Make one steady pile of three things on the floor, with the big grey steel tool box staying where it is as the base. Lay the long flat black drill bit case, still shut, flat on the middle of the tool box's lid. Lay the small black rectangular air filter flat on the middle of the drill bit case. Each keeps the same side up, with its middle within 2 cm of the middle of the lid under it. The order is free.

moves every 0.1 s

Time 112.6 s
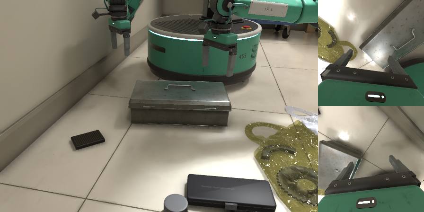C527 R461585536501600501447500585110e455560623 L550585477499600501447499585110e640536495

R500499500 L500499500
L500500494
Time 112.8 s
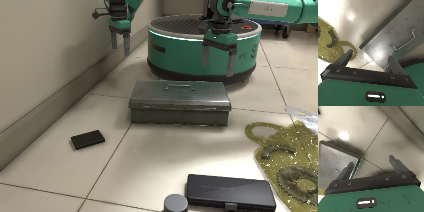C527 R461585536501600501448500585110e455560623 L550585477500600501447499585110e640536495

L500502485499502500500
L501504473499505501500
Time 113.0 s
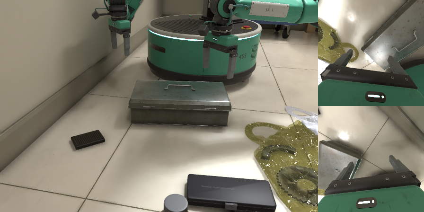C527 R461585536501600501448500585110e455560623 L549586474500600501448499586110e640536494

L500505460498508501500
L500507452497510501500
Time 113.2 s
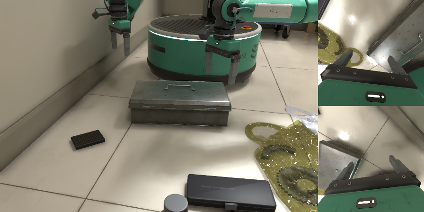C527 R461585536501600501447500585110e455560623 L549587463499600499455500589110e639534492

L500508447497512501500
L500508446497512502500
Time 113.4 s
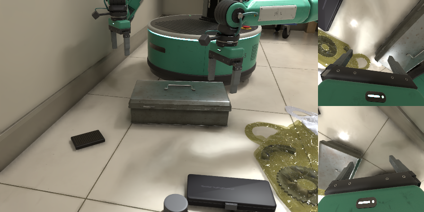C527 R461585536501600501447500585110e455560623 L549589454498600498462501592110e637531488

L500507446497512502500
L501508445497513502500
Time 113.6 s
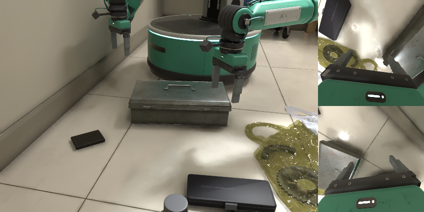C527 R461585536501600501447500585110e455560623 L549592439496600496473502596110e634529484

L500508446497513502500
L500508445497513502500
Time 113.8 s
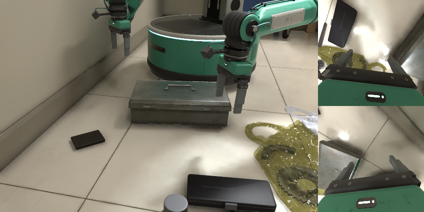C527 R461585536501600501447500585110e455560623 L549594427494600495482503598110e631528480

L500508445497513503500
L501508446497512503500
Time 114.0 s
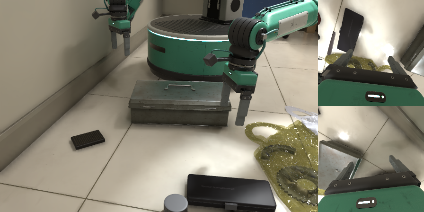C527 R461585536501600501447500585110e455560623 L549596415491599495492505600110e626528476

L501509446497512502500
L499512446497513502500
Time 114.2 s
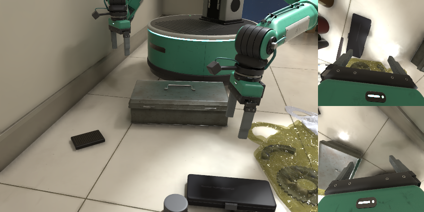C527 R461585536501600501447500585110e455560623 L548599402489599494502506600110e620529473

L498515448498512503500
L498520456498509503500
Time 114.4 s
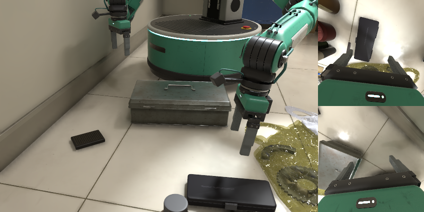C527 R461585536501600501447500585110e455560623 L548603391486599494510507599110e610532470

L497525465498506501500
L496525478498503500500
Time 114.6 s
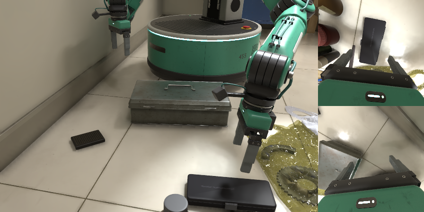C527 R461585536501600501447500585110e455560623 L547609385485599494514508599110e600534468

L495522490
L497515498
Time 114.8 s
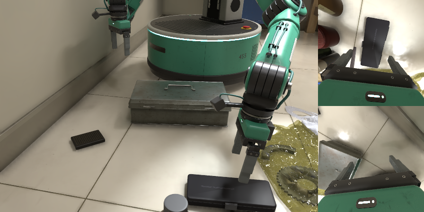C527 R461585536501600501447500585110e455560623 L546614383485599494514508599110e595536468

hold
hold
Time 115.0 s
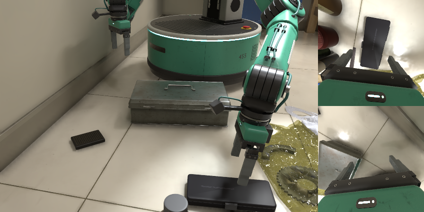C527 R461585536501600501447500585110e455560623 L546614383485599493514509599110e594536468

L499498500500500500500
hold
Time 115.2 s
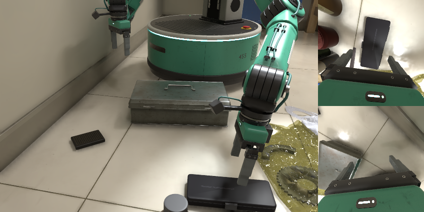C527 R461585536501600501447500585110e455560623 L546614383485599494514509599110e593536468

hold
R500502501 L500501501
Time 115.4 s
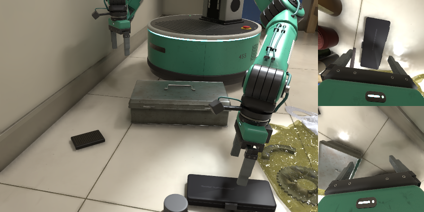C527 R461585536501600501447500585110e455560623 L546614383485599494514509599110e593536468

R500509501e500509500 L500508501e498511501
R500516500e500518499 L500515500e499519500
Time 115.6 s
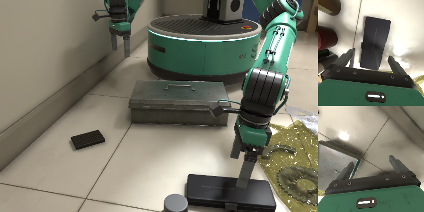C527 R461589536501600501447500585110e455562624 L546618383485599494514509599110e593538468

R500517500e500520499 L500517500e499520500
R500512500e500514499 L500511500e499515500
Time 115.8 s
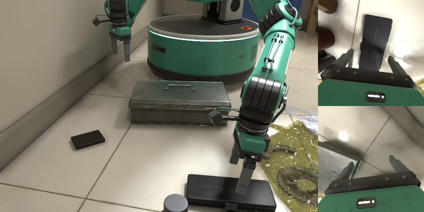C527 R461592536501600501447500585110e455566623 L546621383485599494514509599110e593543468

hold
L501499500
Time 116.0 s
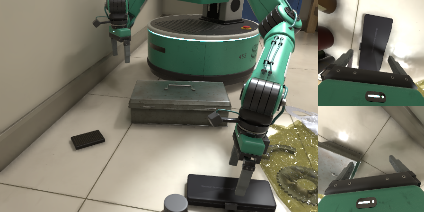C527 R461593536501600501447500585110e455568623 L546622383485599493514509599110e593545468

hold
hold
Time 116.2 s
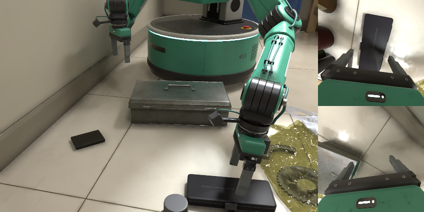C527 R461593536501600501447500585110e455568623 L546622383485599494514509599110e593544468

hold
L497506502
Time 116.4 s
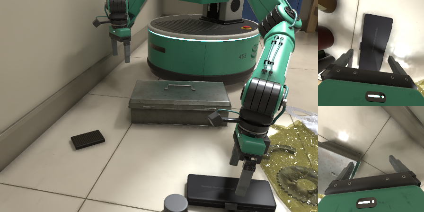C527 R461593536501600501447500585110e455568623 L546622383485599493514509599110e593544468

L495514502
L494520502
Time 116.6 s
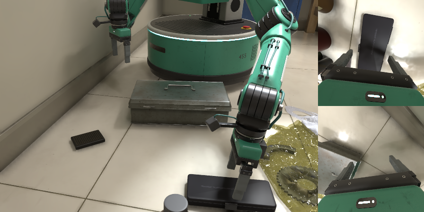C527 R461593536501600501447500585110e455568623 L545626384485599494514509599110e591545468

L495521501
L496519500
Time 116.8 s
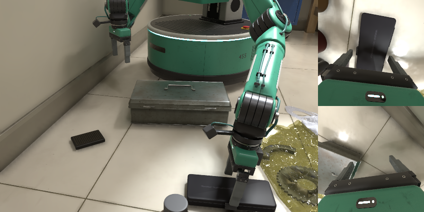C527 R461593536501600501447500585110e455568623 L543632384485599494514508599110e586547469

L498514500
L499509499
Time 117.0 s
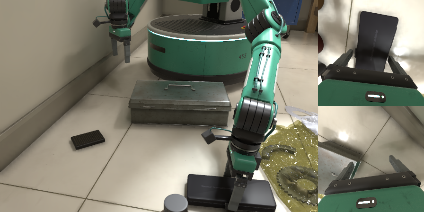C527 R461593536501600501447500585110e455568623 L543635384485599494514508599110e583547469

L499505500
hold
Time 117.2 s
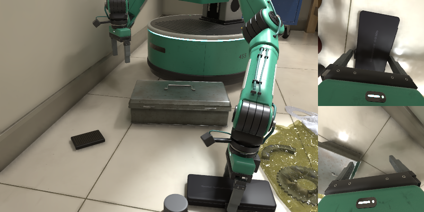C527 R461593536501600501447500585110e455568623 L543636384485599494514509599110e581547469

hold
hold
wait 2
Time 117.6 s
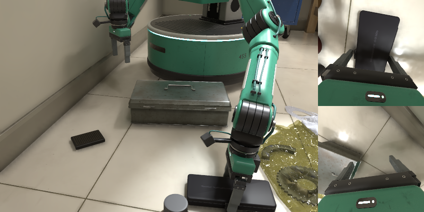C527 R461593536501600501447500585110e455568623 L543636384485599493514509599110e581547469

L501497501
hold
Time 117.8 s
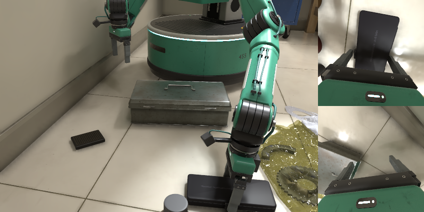C527 R461593536501600501447500585110e455568623 L543635384485599493514509599110e581547469

hold
hold
L499498500500500500472
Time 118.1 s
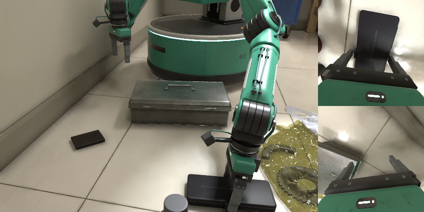C527 R461593536501600501447500585110e455568623 L543635384485599493514509599110e582547469

hold
hold
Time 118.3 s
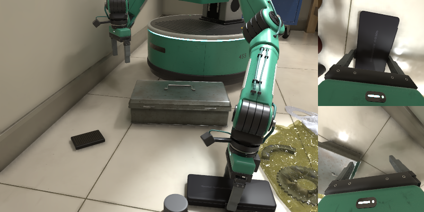C527 R461593536501600501447500585110e455568623 L543635384485599494514509599098e581547469

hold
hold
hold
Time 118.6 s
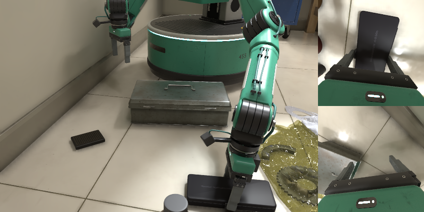C527 R461593536501600501447500585110e455568623 L543635384485599494514509599098e581547469

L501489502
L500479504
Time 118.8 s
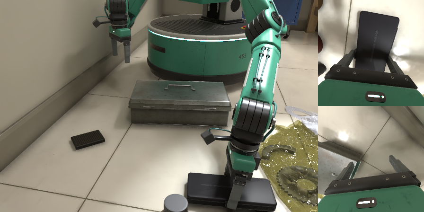C527 R461593536501600501447500585110e455568623 L543633384485599493514509599098e583548469

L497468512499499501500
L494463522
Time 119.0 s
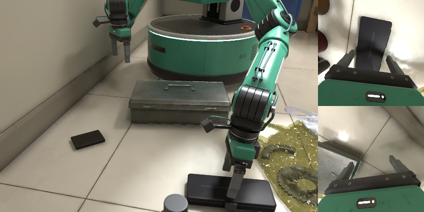C527 R461593536501600501447500585110e455568623 L542626388485599492513510599098e591547470

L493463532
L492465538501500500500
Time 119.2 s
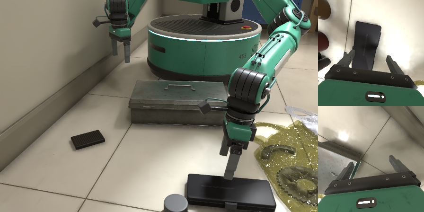C527 R461593536501600501448500585110e455568623 L541618395485599492513510599093e602546472

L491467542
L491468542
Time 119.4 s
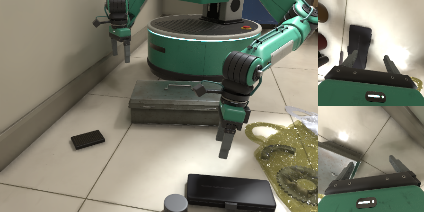C527 R461593536501600501448500585110e455568623 L539611404485599492513510599082e610543473

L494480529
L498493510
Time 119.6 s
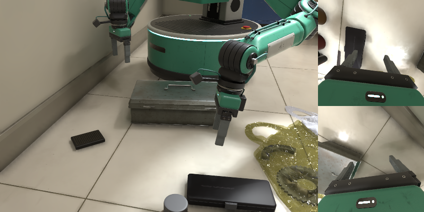C527 R461593536501600501447500585110e455568623 L538608408485599492513510599082e615541474

hold
L500498500500500500528
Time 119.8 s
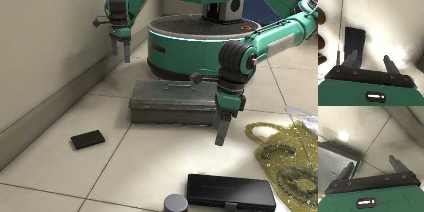C527 R461593536501600501447500585110e455568623 L538608409485599493513509599082e615541474

L502499496500500500500
L505501488501500500500
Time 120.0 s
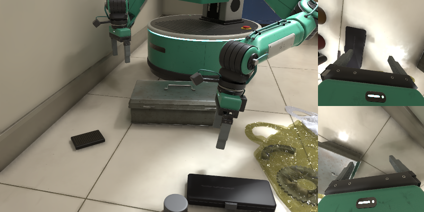C527 R461593536501600501447500585110e455568623 L539608408485599493513509599110e615541474

L509505477503500500500
L512509467505501500500
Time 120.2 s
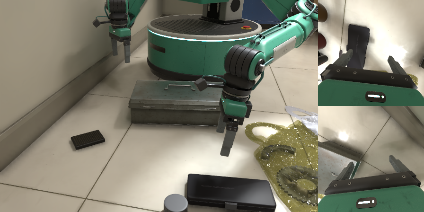C527 R461593536501600501447500585110e455568623 L541610401485599496513506599110e612542473

L512515464505501499500
L511521468504500499500
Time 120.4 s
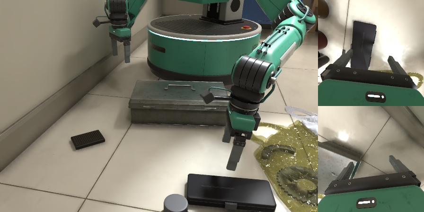C527 R461593536501600501447500585110e455568623 L543614393486599500514502599110e604543470

L507522477503500500500
L502520489
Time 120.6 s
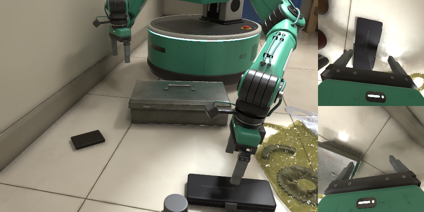C527 R461593536501600501447500585110e455568623 L544619389485599503514499599110e595543468

L499515497499500499500
L499509500
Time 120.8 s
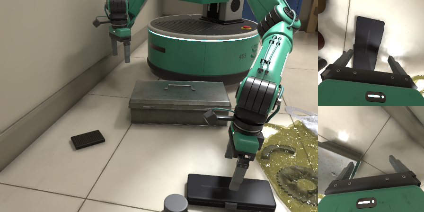C527 R461593536501600501447500585110e455568623 L544622389486599503514499599110e592544468

L500503499
hold
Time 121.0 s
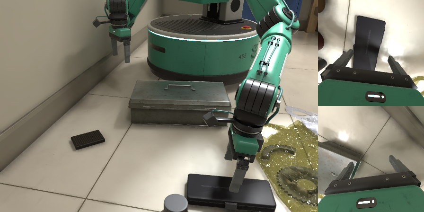C527 R461593536501600501447500585110e455568623 L544623388486599502514500599110e591545468

hold
L500499500
L501504495498500501500
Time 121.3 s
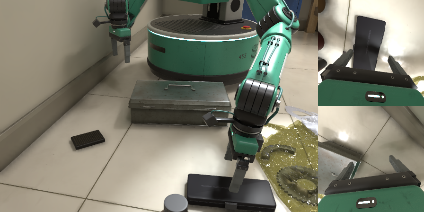C527 R461593536501600501447500585110e455568623 L544623388486599502514500599110e591545468

L501511491496500501500
L500518490494500501500
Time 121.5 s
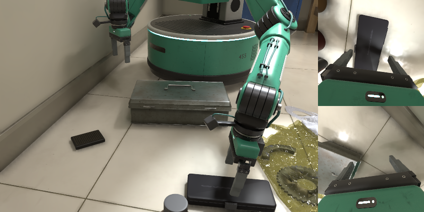C527 R461593536501600501447500585110e455568623 L544626386485599499514503599110e589545468

L498520492493500501500
L498518495
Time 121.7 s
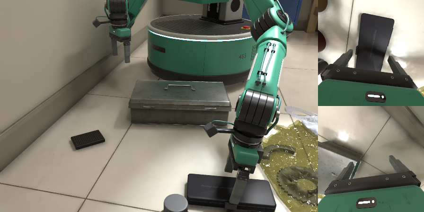C527 R461593536501600501447500585110e455568623 L544631384485599494514508599110e587547469

L498514498
L499508499
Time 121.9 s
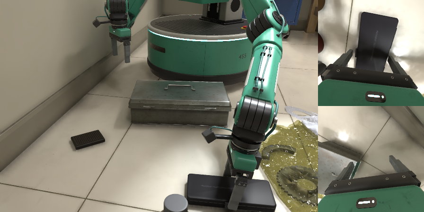C527 R461593536501600501447500585110e455568623 L543634384484599494514509599110e583547469

L499504500
L499501500
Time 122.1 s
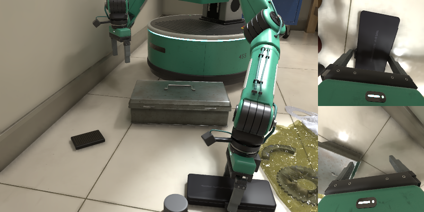C527 R461593536501600501447500585110e455568623 L543635384484599494514509599110e581547469

hold
hold
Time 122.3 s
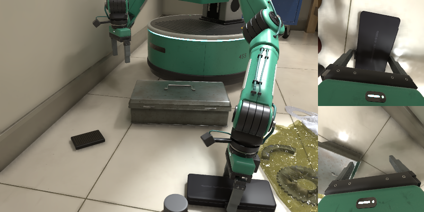C527 R461593536501600501447500585110e455568623 L543636384484599493514509599110e581548469

hold
L501498500500500500472
hold
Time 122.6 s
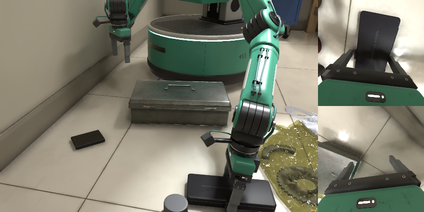C527 R461593536501600501447500585110e455568623 L543636384485599493514509599109e581547469

hold
hold
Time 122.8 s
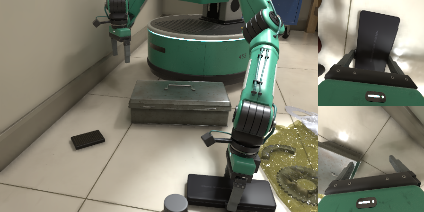C527 R461593536501600501447500585110e455568623 L543636384485599494514509599098e581547469

hold
hold
L500489502
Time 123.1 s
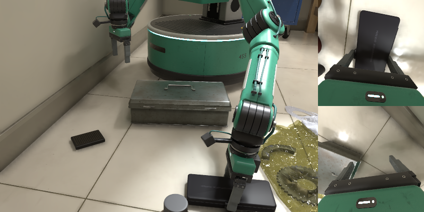C527 R461593536501600501447500585110e455568623 L543636384485599494514509599098e581547469

L499479504
L497469511499500500500
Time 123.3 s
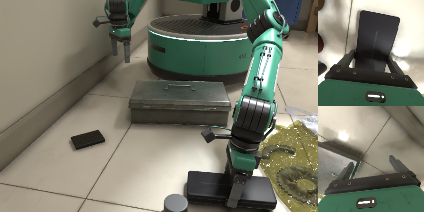C527 R461593536501600501447500585110e455568623 L543632384485599493514509599098e586548469

L495463522
L494461532
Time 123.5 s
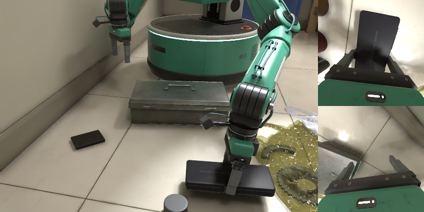C527 R461593536501600501447500585110e455568623 L542625389485599492514510599098e596547471

L492462537
L491464541501499500500
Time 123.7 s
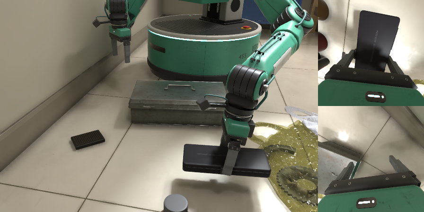C527 R461593536501600501447500585110e455568623 L540617397485599492514510599098e606545472

L490467542
L490471545
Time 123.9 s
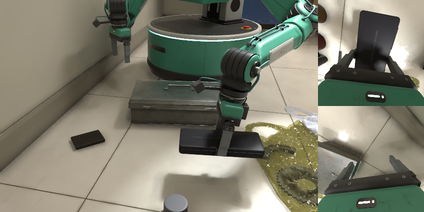C527 R461593536501600501447500585110e455568623 L539610406485599492512510599098e614542474

L490475546
L490479549500499501500
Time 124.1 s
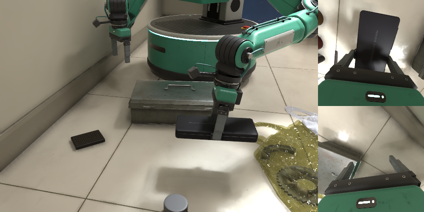C527 R461593536501600501447500585110e455568623 L537606414485599493512509599098e620539475

L490483550
L490488551
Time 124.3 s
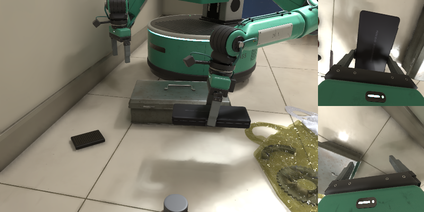C527 R461593536501600501447500585110e455568623 L535601427485598492511510599098e624537477

L489492552501499500500
L489496553
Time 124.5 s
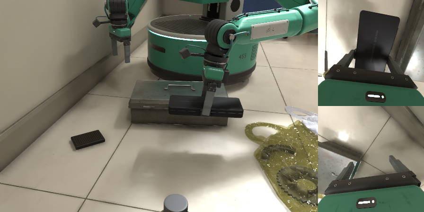C527 R461593536501600501447500585110e455568623 L533600439485599492511510599098e627537478

L489498552
L489499551
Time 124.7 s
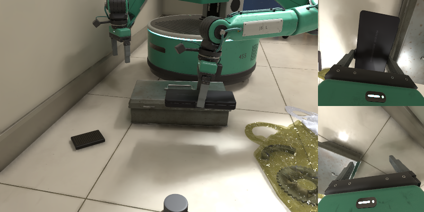C527 R461593536501600501447500585110e455568623 L531599450485599492510509599098e628539480

L489499551500499500500
L490499551
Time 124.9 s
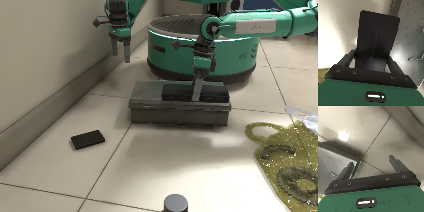C527 R461593536501600501447500585110e455568623 L528599462485599492509510599098e628541482

L490499552
L490500552501499500500e492523512
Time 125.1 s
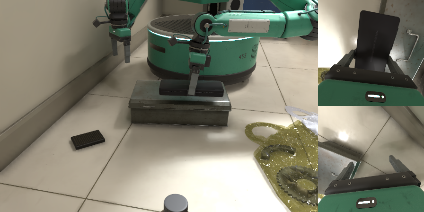C527 R461593536501600501447500585110e455568623 L526600473485599492509510599098e627545484

L490501551e490526514
L490504547
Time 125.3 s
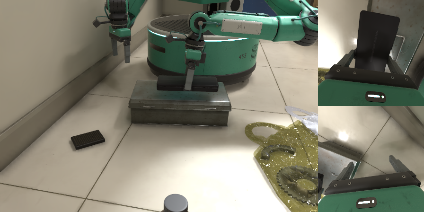C527 R461593536501600501447500585110e455568623 L524600485485599492508509599098e625550487

L491507541
L494509531
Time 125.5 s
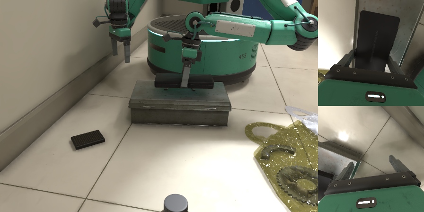C527 R461593536501600501447500585110e455568623 L523602494485599492508509599098e623555490

L496509520
L498507512
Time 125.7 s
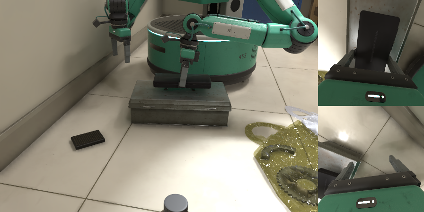C527 R461593536501600501447500585110e455568623 L522604498485599492508509599098e621558492

L499504506
hold
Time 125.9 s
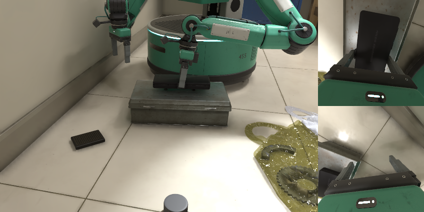C527 R461593536501600501447500585110e455568623 L521605500485599492508509599098e621559493

hold
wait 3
L500499500
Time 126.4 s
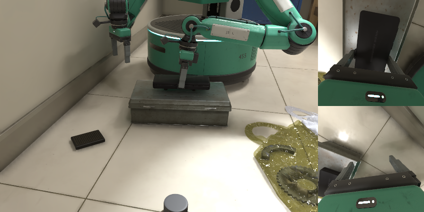C527 R461593536501600501447500585110e455568623 L521606500485599493508509599098e621559493

hold
hold
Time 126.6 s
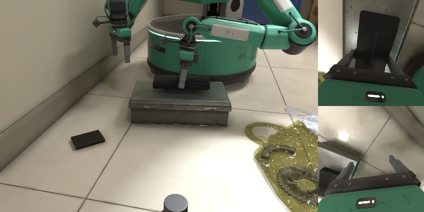C527 R461593536501600501447500585110e455568623 L521606500485599493508509599098e621559493

hold
L499501501
L498504501500499500500
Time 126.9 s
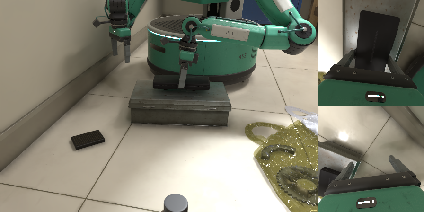C527 R461593536501600501447500585110e455568623 L521606500485599493508509599098e621560493

L499505501
L499504501
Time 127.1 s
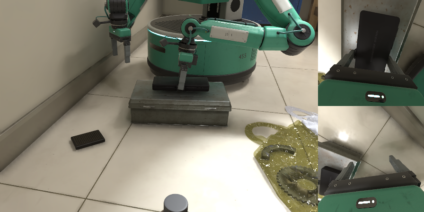C527 R461593536501600501447500585110e455568623 L521608500486599493507509599098e621560494

L499503501
L500502500
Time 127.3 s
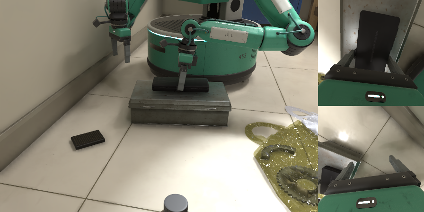C527 R461593536501600501447500585110e455568623 L521608501485599493508508599098e621561494

hold
hold
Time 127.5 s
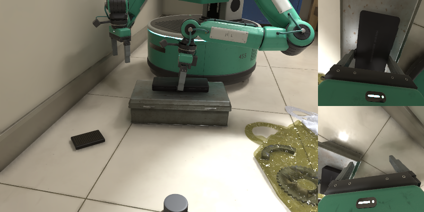C527 R461593536501600501447500585110e455568623 L521608501485599493508508599098e621561494

L500498500500500500500
hold
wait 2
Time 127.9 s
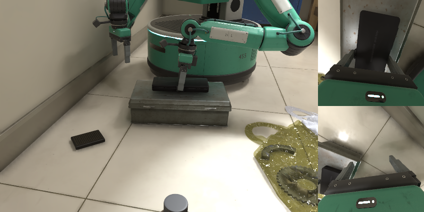C527 R461593536501600501447500585110e455568623 L521608501485599493508508599098e621561494

L500499500500500500510
L500499500500500500509
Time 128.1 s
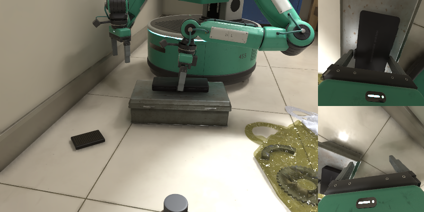C527 R461593536501600501447500585110e455568623 L520608501485599493508508599108e621561494

hold
hold
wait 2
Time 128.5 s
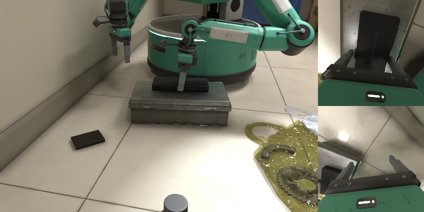C527 R461593536501600501447500585110e455568623 L520608501485599493508508599107e621561494

L500492500499500500503
L499482500
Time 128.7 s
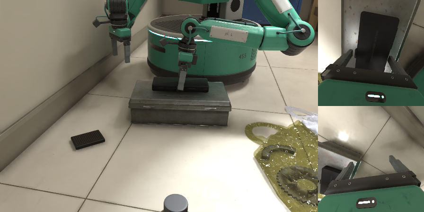C527 R461593536501600501447500585110e455568623 L520606501485599492508509599110e620560494

L494470496
L487463491500499500500
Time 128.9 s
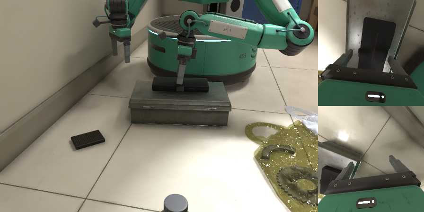C527 R461593536501600501447500585110e455568623 L519599499485599492507509599110e619560492

L474467483500496501500
L463476475501493501500
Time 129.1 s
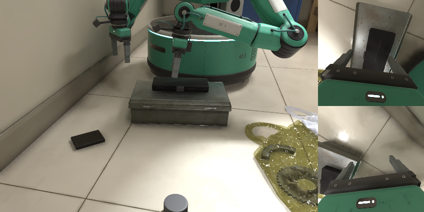C527 R461593536501600501447500585110e455568623 L512593495485599492503509600110e612561489

L458485471501492502500
L456491470501491502500
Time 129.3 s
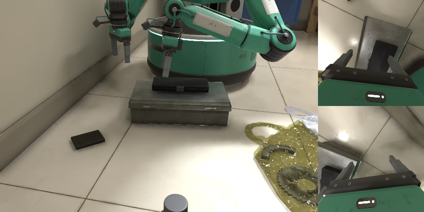C527 R461593536501600501447500585110e455568623 L502590488484598492497507600110e602564487

L456495470501491502500
L455497470501491502500
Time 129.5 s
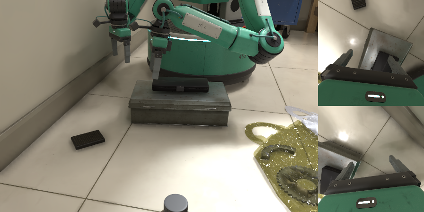C527 R461593536501600501447500585110e455568623 L492589482484598492490506599110e591565485

L455498470500491503500
L455499470500491503482
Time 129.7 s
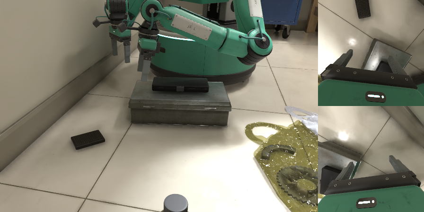C527 R461593536501600501447500585110e455568623 L482589475483598492483505598110e581566485

L455501470500491503500
L456503470500491503500
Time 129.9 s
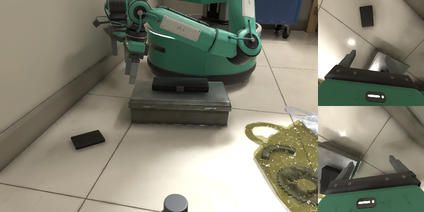C527 R461593536501600501447500585110e455568623 L472590469482598491476504597092e572566484

L456507469500491503500
L458513470500491503500
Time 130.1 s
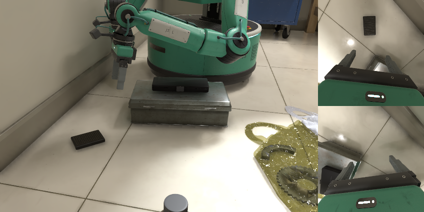C527 R461593536501600501447500585110e455568623 L464591464481598491472503596092e562565484

L462523473500491503500
L467532477499491503500
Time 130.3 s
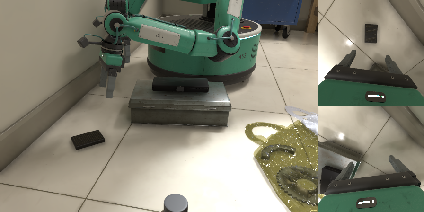C527 R461593536501600501447500585110e455568623 L454598457480597490463502593092e554564485

L473541481499491503500
L479546485499492503500
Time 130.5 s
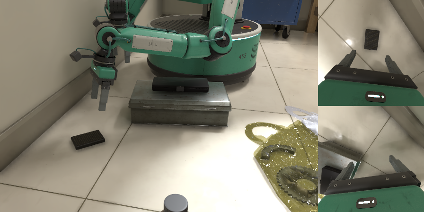C527 R461593536501600501447500585110e455568623 L448607453479597489457501590092e548564488

L484546489499494502500
L487542491499496502500
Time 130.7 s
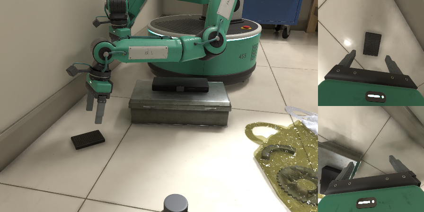C527 R461593536501600501447500585110e455568623 L445615451479597488454501589092e544564490

L491533494499498501500
L495524496
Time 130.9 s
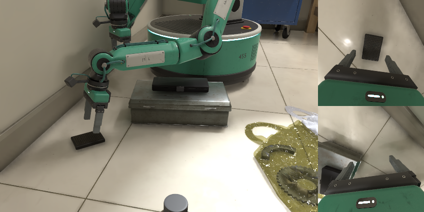C527 R461593536501600501447500585110e455568623 L442624450478597488453501588092e540564492

L497515498
L500508499
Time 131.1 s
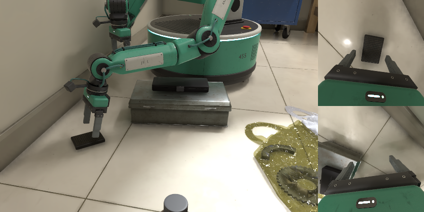C527 R461593536501600501447500585110e455568623 L442627449478597487453501588092e539564493

L500503500
hold
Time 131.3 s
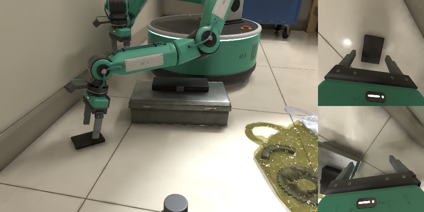C527 R461593536501600501447500585110e455568623 L442627449478597487453501588092e539564493

L500499500
hold
L500500500
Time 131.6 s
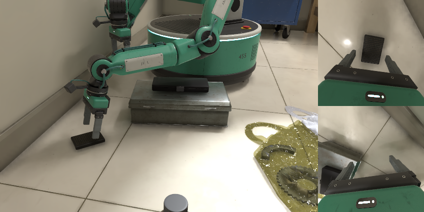C527 R461593536501600501447500585110e455568623 L442627449478597487453501588092e538564493

L496506500500499501500
L492512499
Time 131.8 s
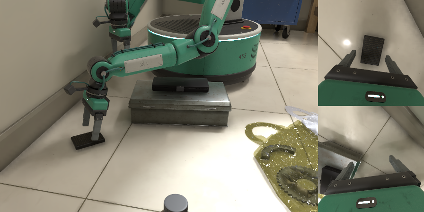C527 R461593536501600501447500585110e455568623 L441629449477597487452501588092e538564494

L492514499
L495513498
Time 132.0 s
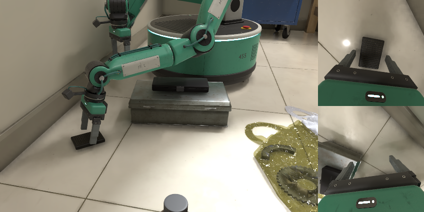C527 R461593536501600501447500585110e455568623 L439633449477597487452500588092e534563495

L497509498
L498505499
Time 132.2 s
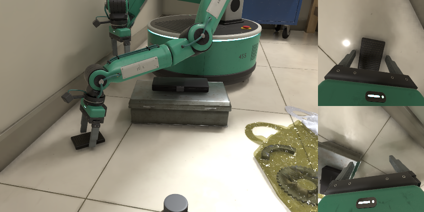C527 R461593536501600501447500585110e455568623 L438635448477597487452500588092e532562495

hold
hold
hold
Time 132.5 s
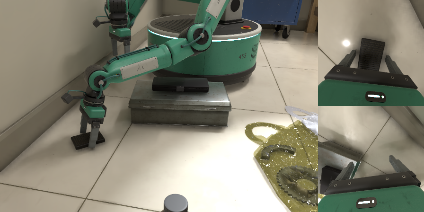C527 R461593536501600501447500585110e455568623 L438636448477597487452500588092e532562496

hold
L501499500500500500465
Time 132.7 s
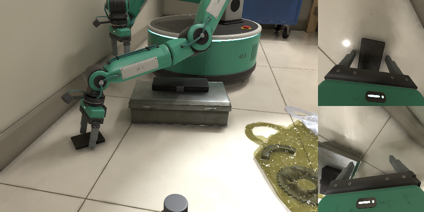C527 R461593536501600501447500585110e455568623 L438636448477597487452500588091e532562496

hold
hold
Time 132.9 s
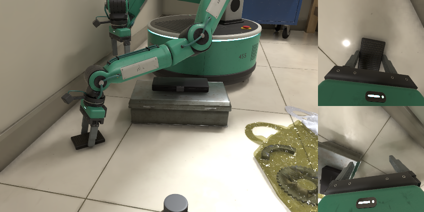C527 R461593536501600501447500585110e455568623 L438636448477597487452500588069e532562496

hold
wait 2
L500490501
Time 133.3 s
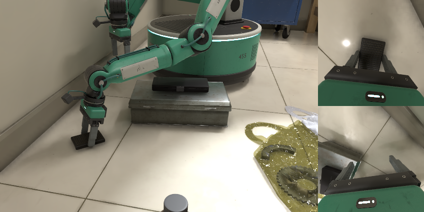C527 R461593536501600501447500585110e455568623 L438636448477597487452500588069e532562496

L502480502
L508470505500501500500
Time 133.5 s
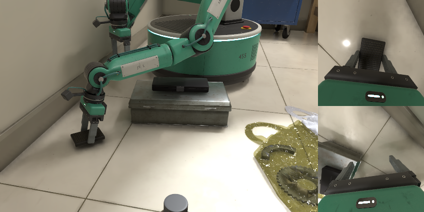C527 R461593536501600501447500585110e455568623 L438633449477597487452500588069e534563495

L514463510500502500500
L520459514500505500500
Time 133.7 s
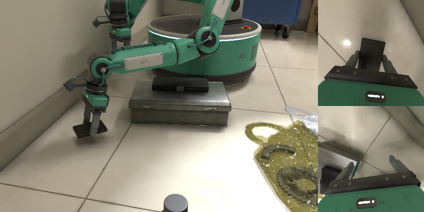C527 R461593536501600501447500585110e455568623 L441626450477596487453500588069e540565493

L524458517500507500500
L526460519501508500500
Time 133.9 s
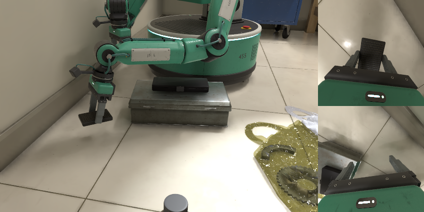C527 R461593536501600501447500585110e455568623 L447615454476596488458501591069e548567491

L528462520501508500500
L531465522501509499500
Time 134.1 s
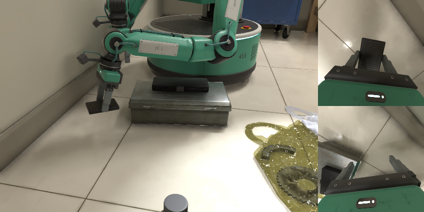C527 R461593536501600501447500585110e455568623 L451608457475596489462500592069e555567490

L534468524501509499500
L537473526500509500500
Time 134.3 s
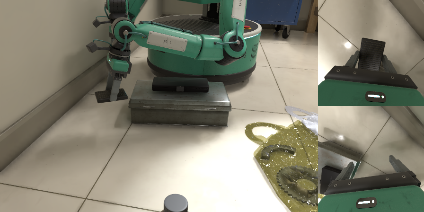C527 R461593536501600501447500585110e455568623 L461599463475596492470500595069e563568488

L539480527500508500500
L541486528501508499500
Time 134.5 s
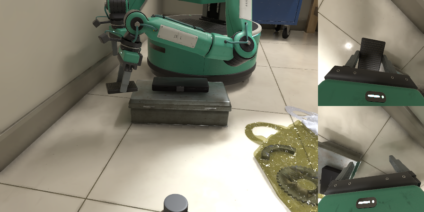C527 R461593536501600501447500585110e455568623 L469595469474596493475501597069e572568487

L542491529501509499500
L543496530500509499500
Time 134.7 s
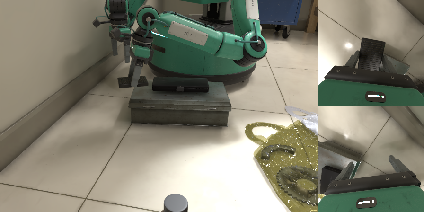C527 R461593536501600501447500585110e455568623 L479593475474596495482500598069e581568487

L543498530500509500500
L542499530501509500500
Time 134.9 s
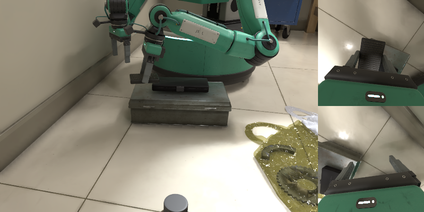C527 R461593536501600501447500585110e455568623 L488593481473596496488501599069e591568488

L543500530501509499500
L543502529500509499500
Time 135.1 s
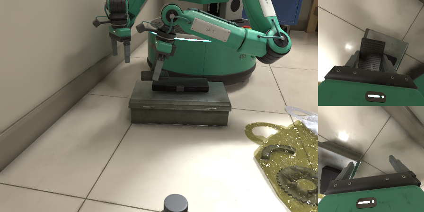C527 R461593536501600501447500585110e455568623 L498593487474596498495500600069e601566489

L543503529500508500500e547487510
L539505527501507500500e543487512
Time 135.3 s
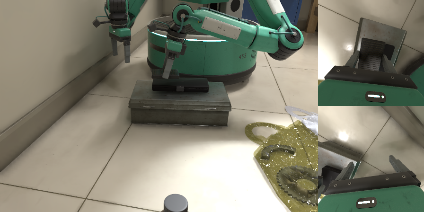C527 R461593536501600501447500585110e455568623 L507593494473596500501501600069e612563491

L534508524501506500500
L524510517
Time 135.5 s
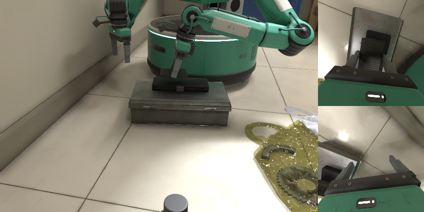C527 R461593536501600501447500585110e455568623 L515595499473596502506500600069e621559493

L515510510500501499500
L509507506
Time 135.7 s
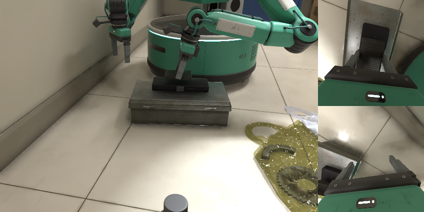C527 R461593536501600501447500585110e455568623 L519598501474596502507500600069e625558495

L505504503
hold
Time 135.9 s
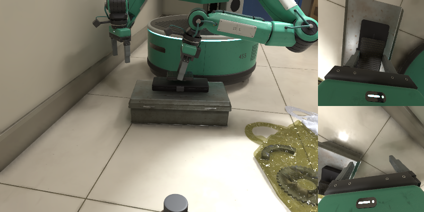C527 R461593536501600501447500585110e455568623 L520599502474597502507500600069e626558495

hold
L500499501
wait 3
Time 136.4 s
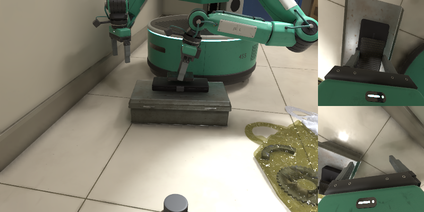C527 R461593536501600501447500585110e455568623 L520599502474597502507500600069e626558495

L500502500
L499505500
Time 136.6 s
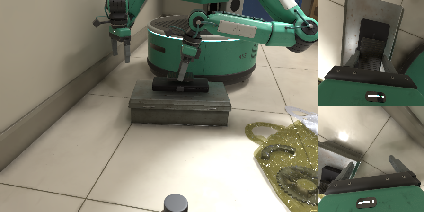C527 R461593536501600501447500585110e455568623 L520600502474597502507500600069e626558495

L499506500
L499505500499501501500
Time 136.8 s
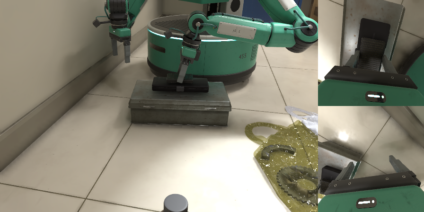C527 R461593536501600501447500585110e455568623 L520601502474597502507500600069e626558496

L500504500
L501502499500500500500
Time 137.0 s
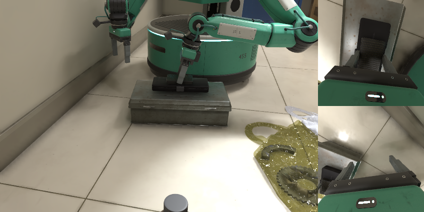C527 R461593536501600501447500585110e455568623 L520602502473596502508500600069e626558496

L500501500
L500500500
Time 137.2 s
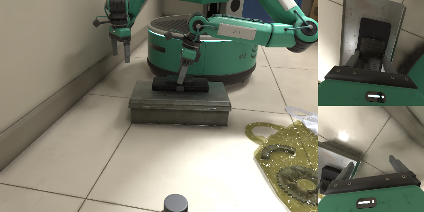C527 R461593536501600501447500585110e455568623 L520603502474596502507500600069e626558496

hold
hold
L500500500500500500519
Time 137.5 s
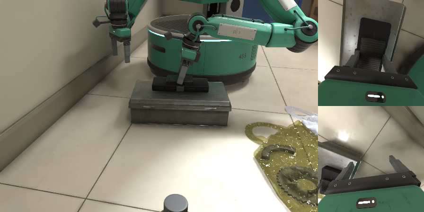C527 R461593536501600501447500585110e455568623 L520603502474596502507500600071e626558496

hold
hold
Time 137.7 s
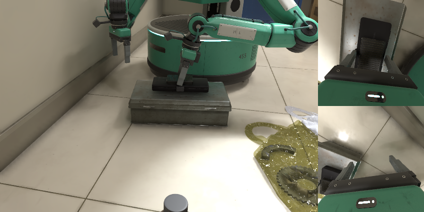C527 R461593536501600501447500585110e455568623 L520603502474596502507500600088e626558496

hold
L500494501
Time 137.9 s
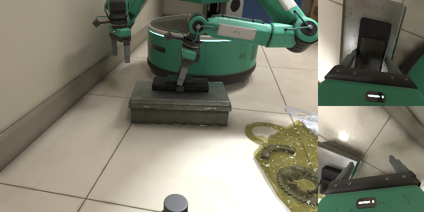C527 R461593536501600501447500585110e455568623 L520603502474596502507500600088e626558496

L500486501
L499476499
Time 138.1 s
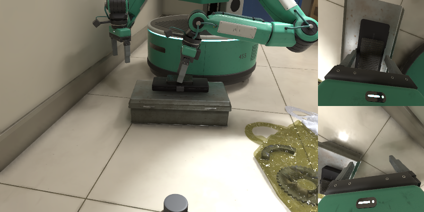C527 R461593536501600501447500585110e455568623 L520599502474596502507500600088e626558495

L496466496
L493461494
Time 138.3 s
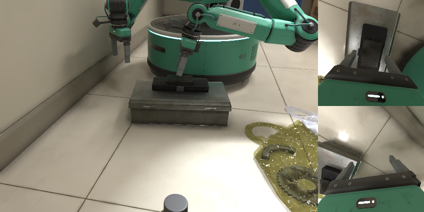C527 R461593536501600501447500585110e455568623 L519591501474596502507500600088e624556492

L491462492e481499484
L491469491
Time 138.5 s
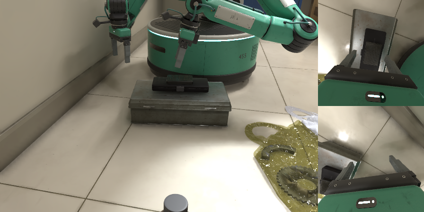C527 R461593536501600501447500585110e455568623 L516583499474596502507500600088e620556489

L491475492
L494484495
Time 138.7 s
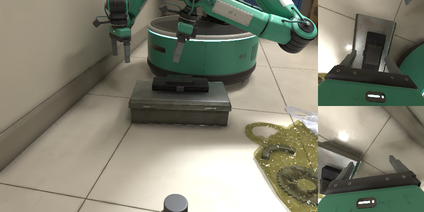C527 R461593536501600501447500585110e455568623 L515579497474596502508500600088e617555486

L497493498
hold
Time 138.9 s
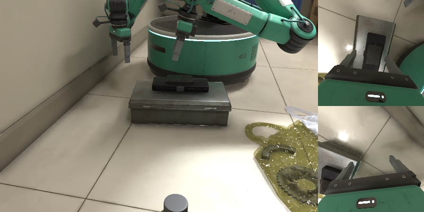C527 R461593536501600501447500585110e455568623 L514578497474596502508500600088e615555485

hold
hold
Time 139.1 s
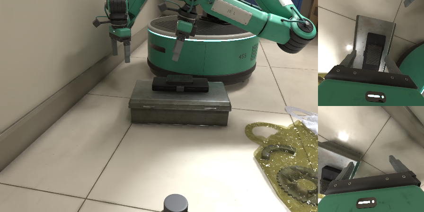C527 R461593536501600501447500585110e455568623 L514578497474596502508500600088e615555485

L500499500
hold
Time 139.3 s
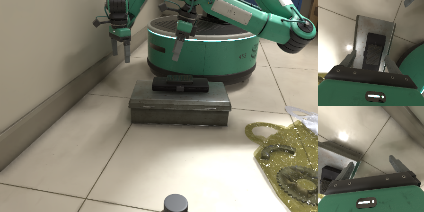C527 R461593536501600501447500585110e455568623 L514578497474596502508500600088e615555485

hold
hold
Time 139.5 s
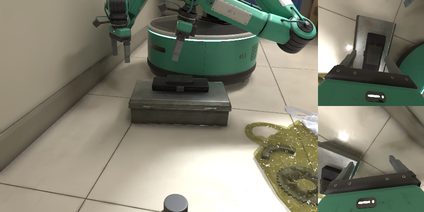C527 R461593536501600501447500585110e455568623 L514578497474596502508500600088e615555485

done
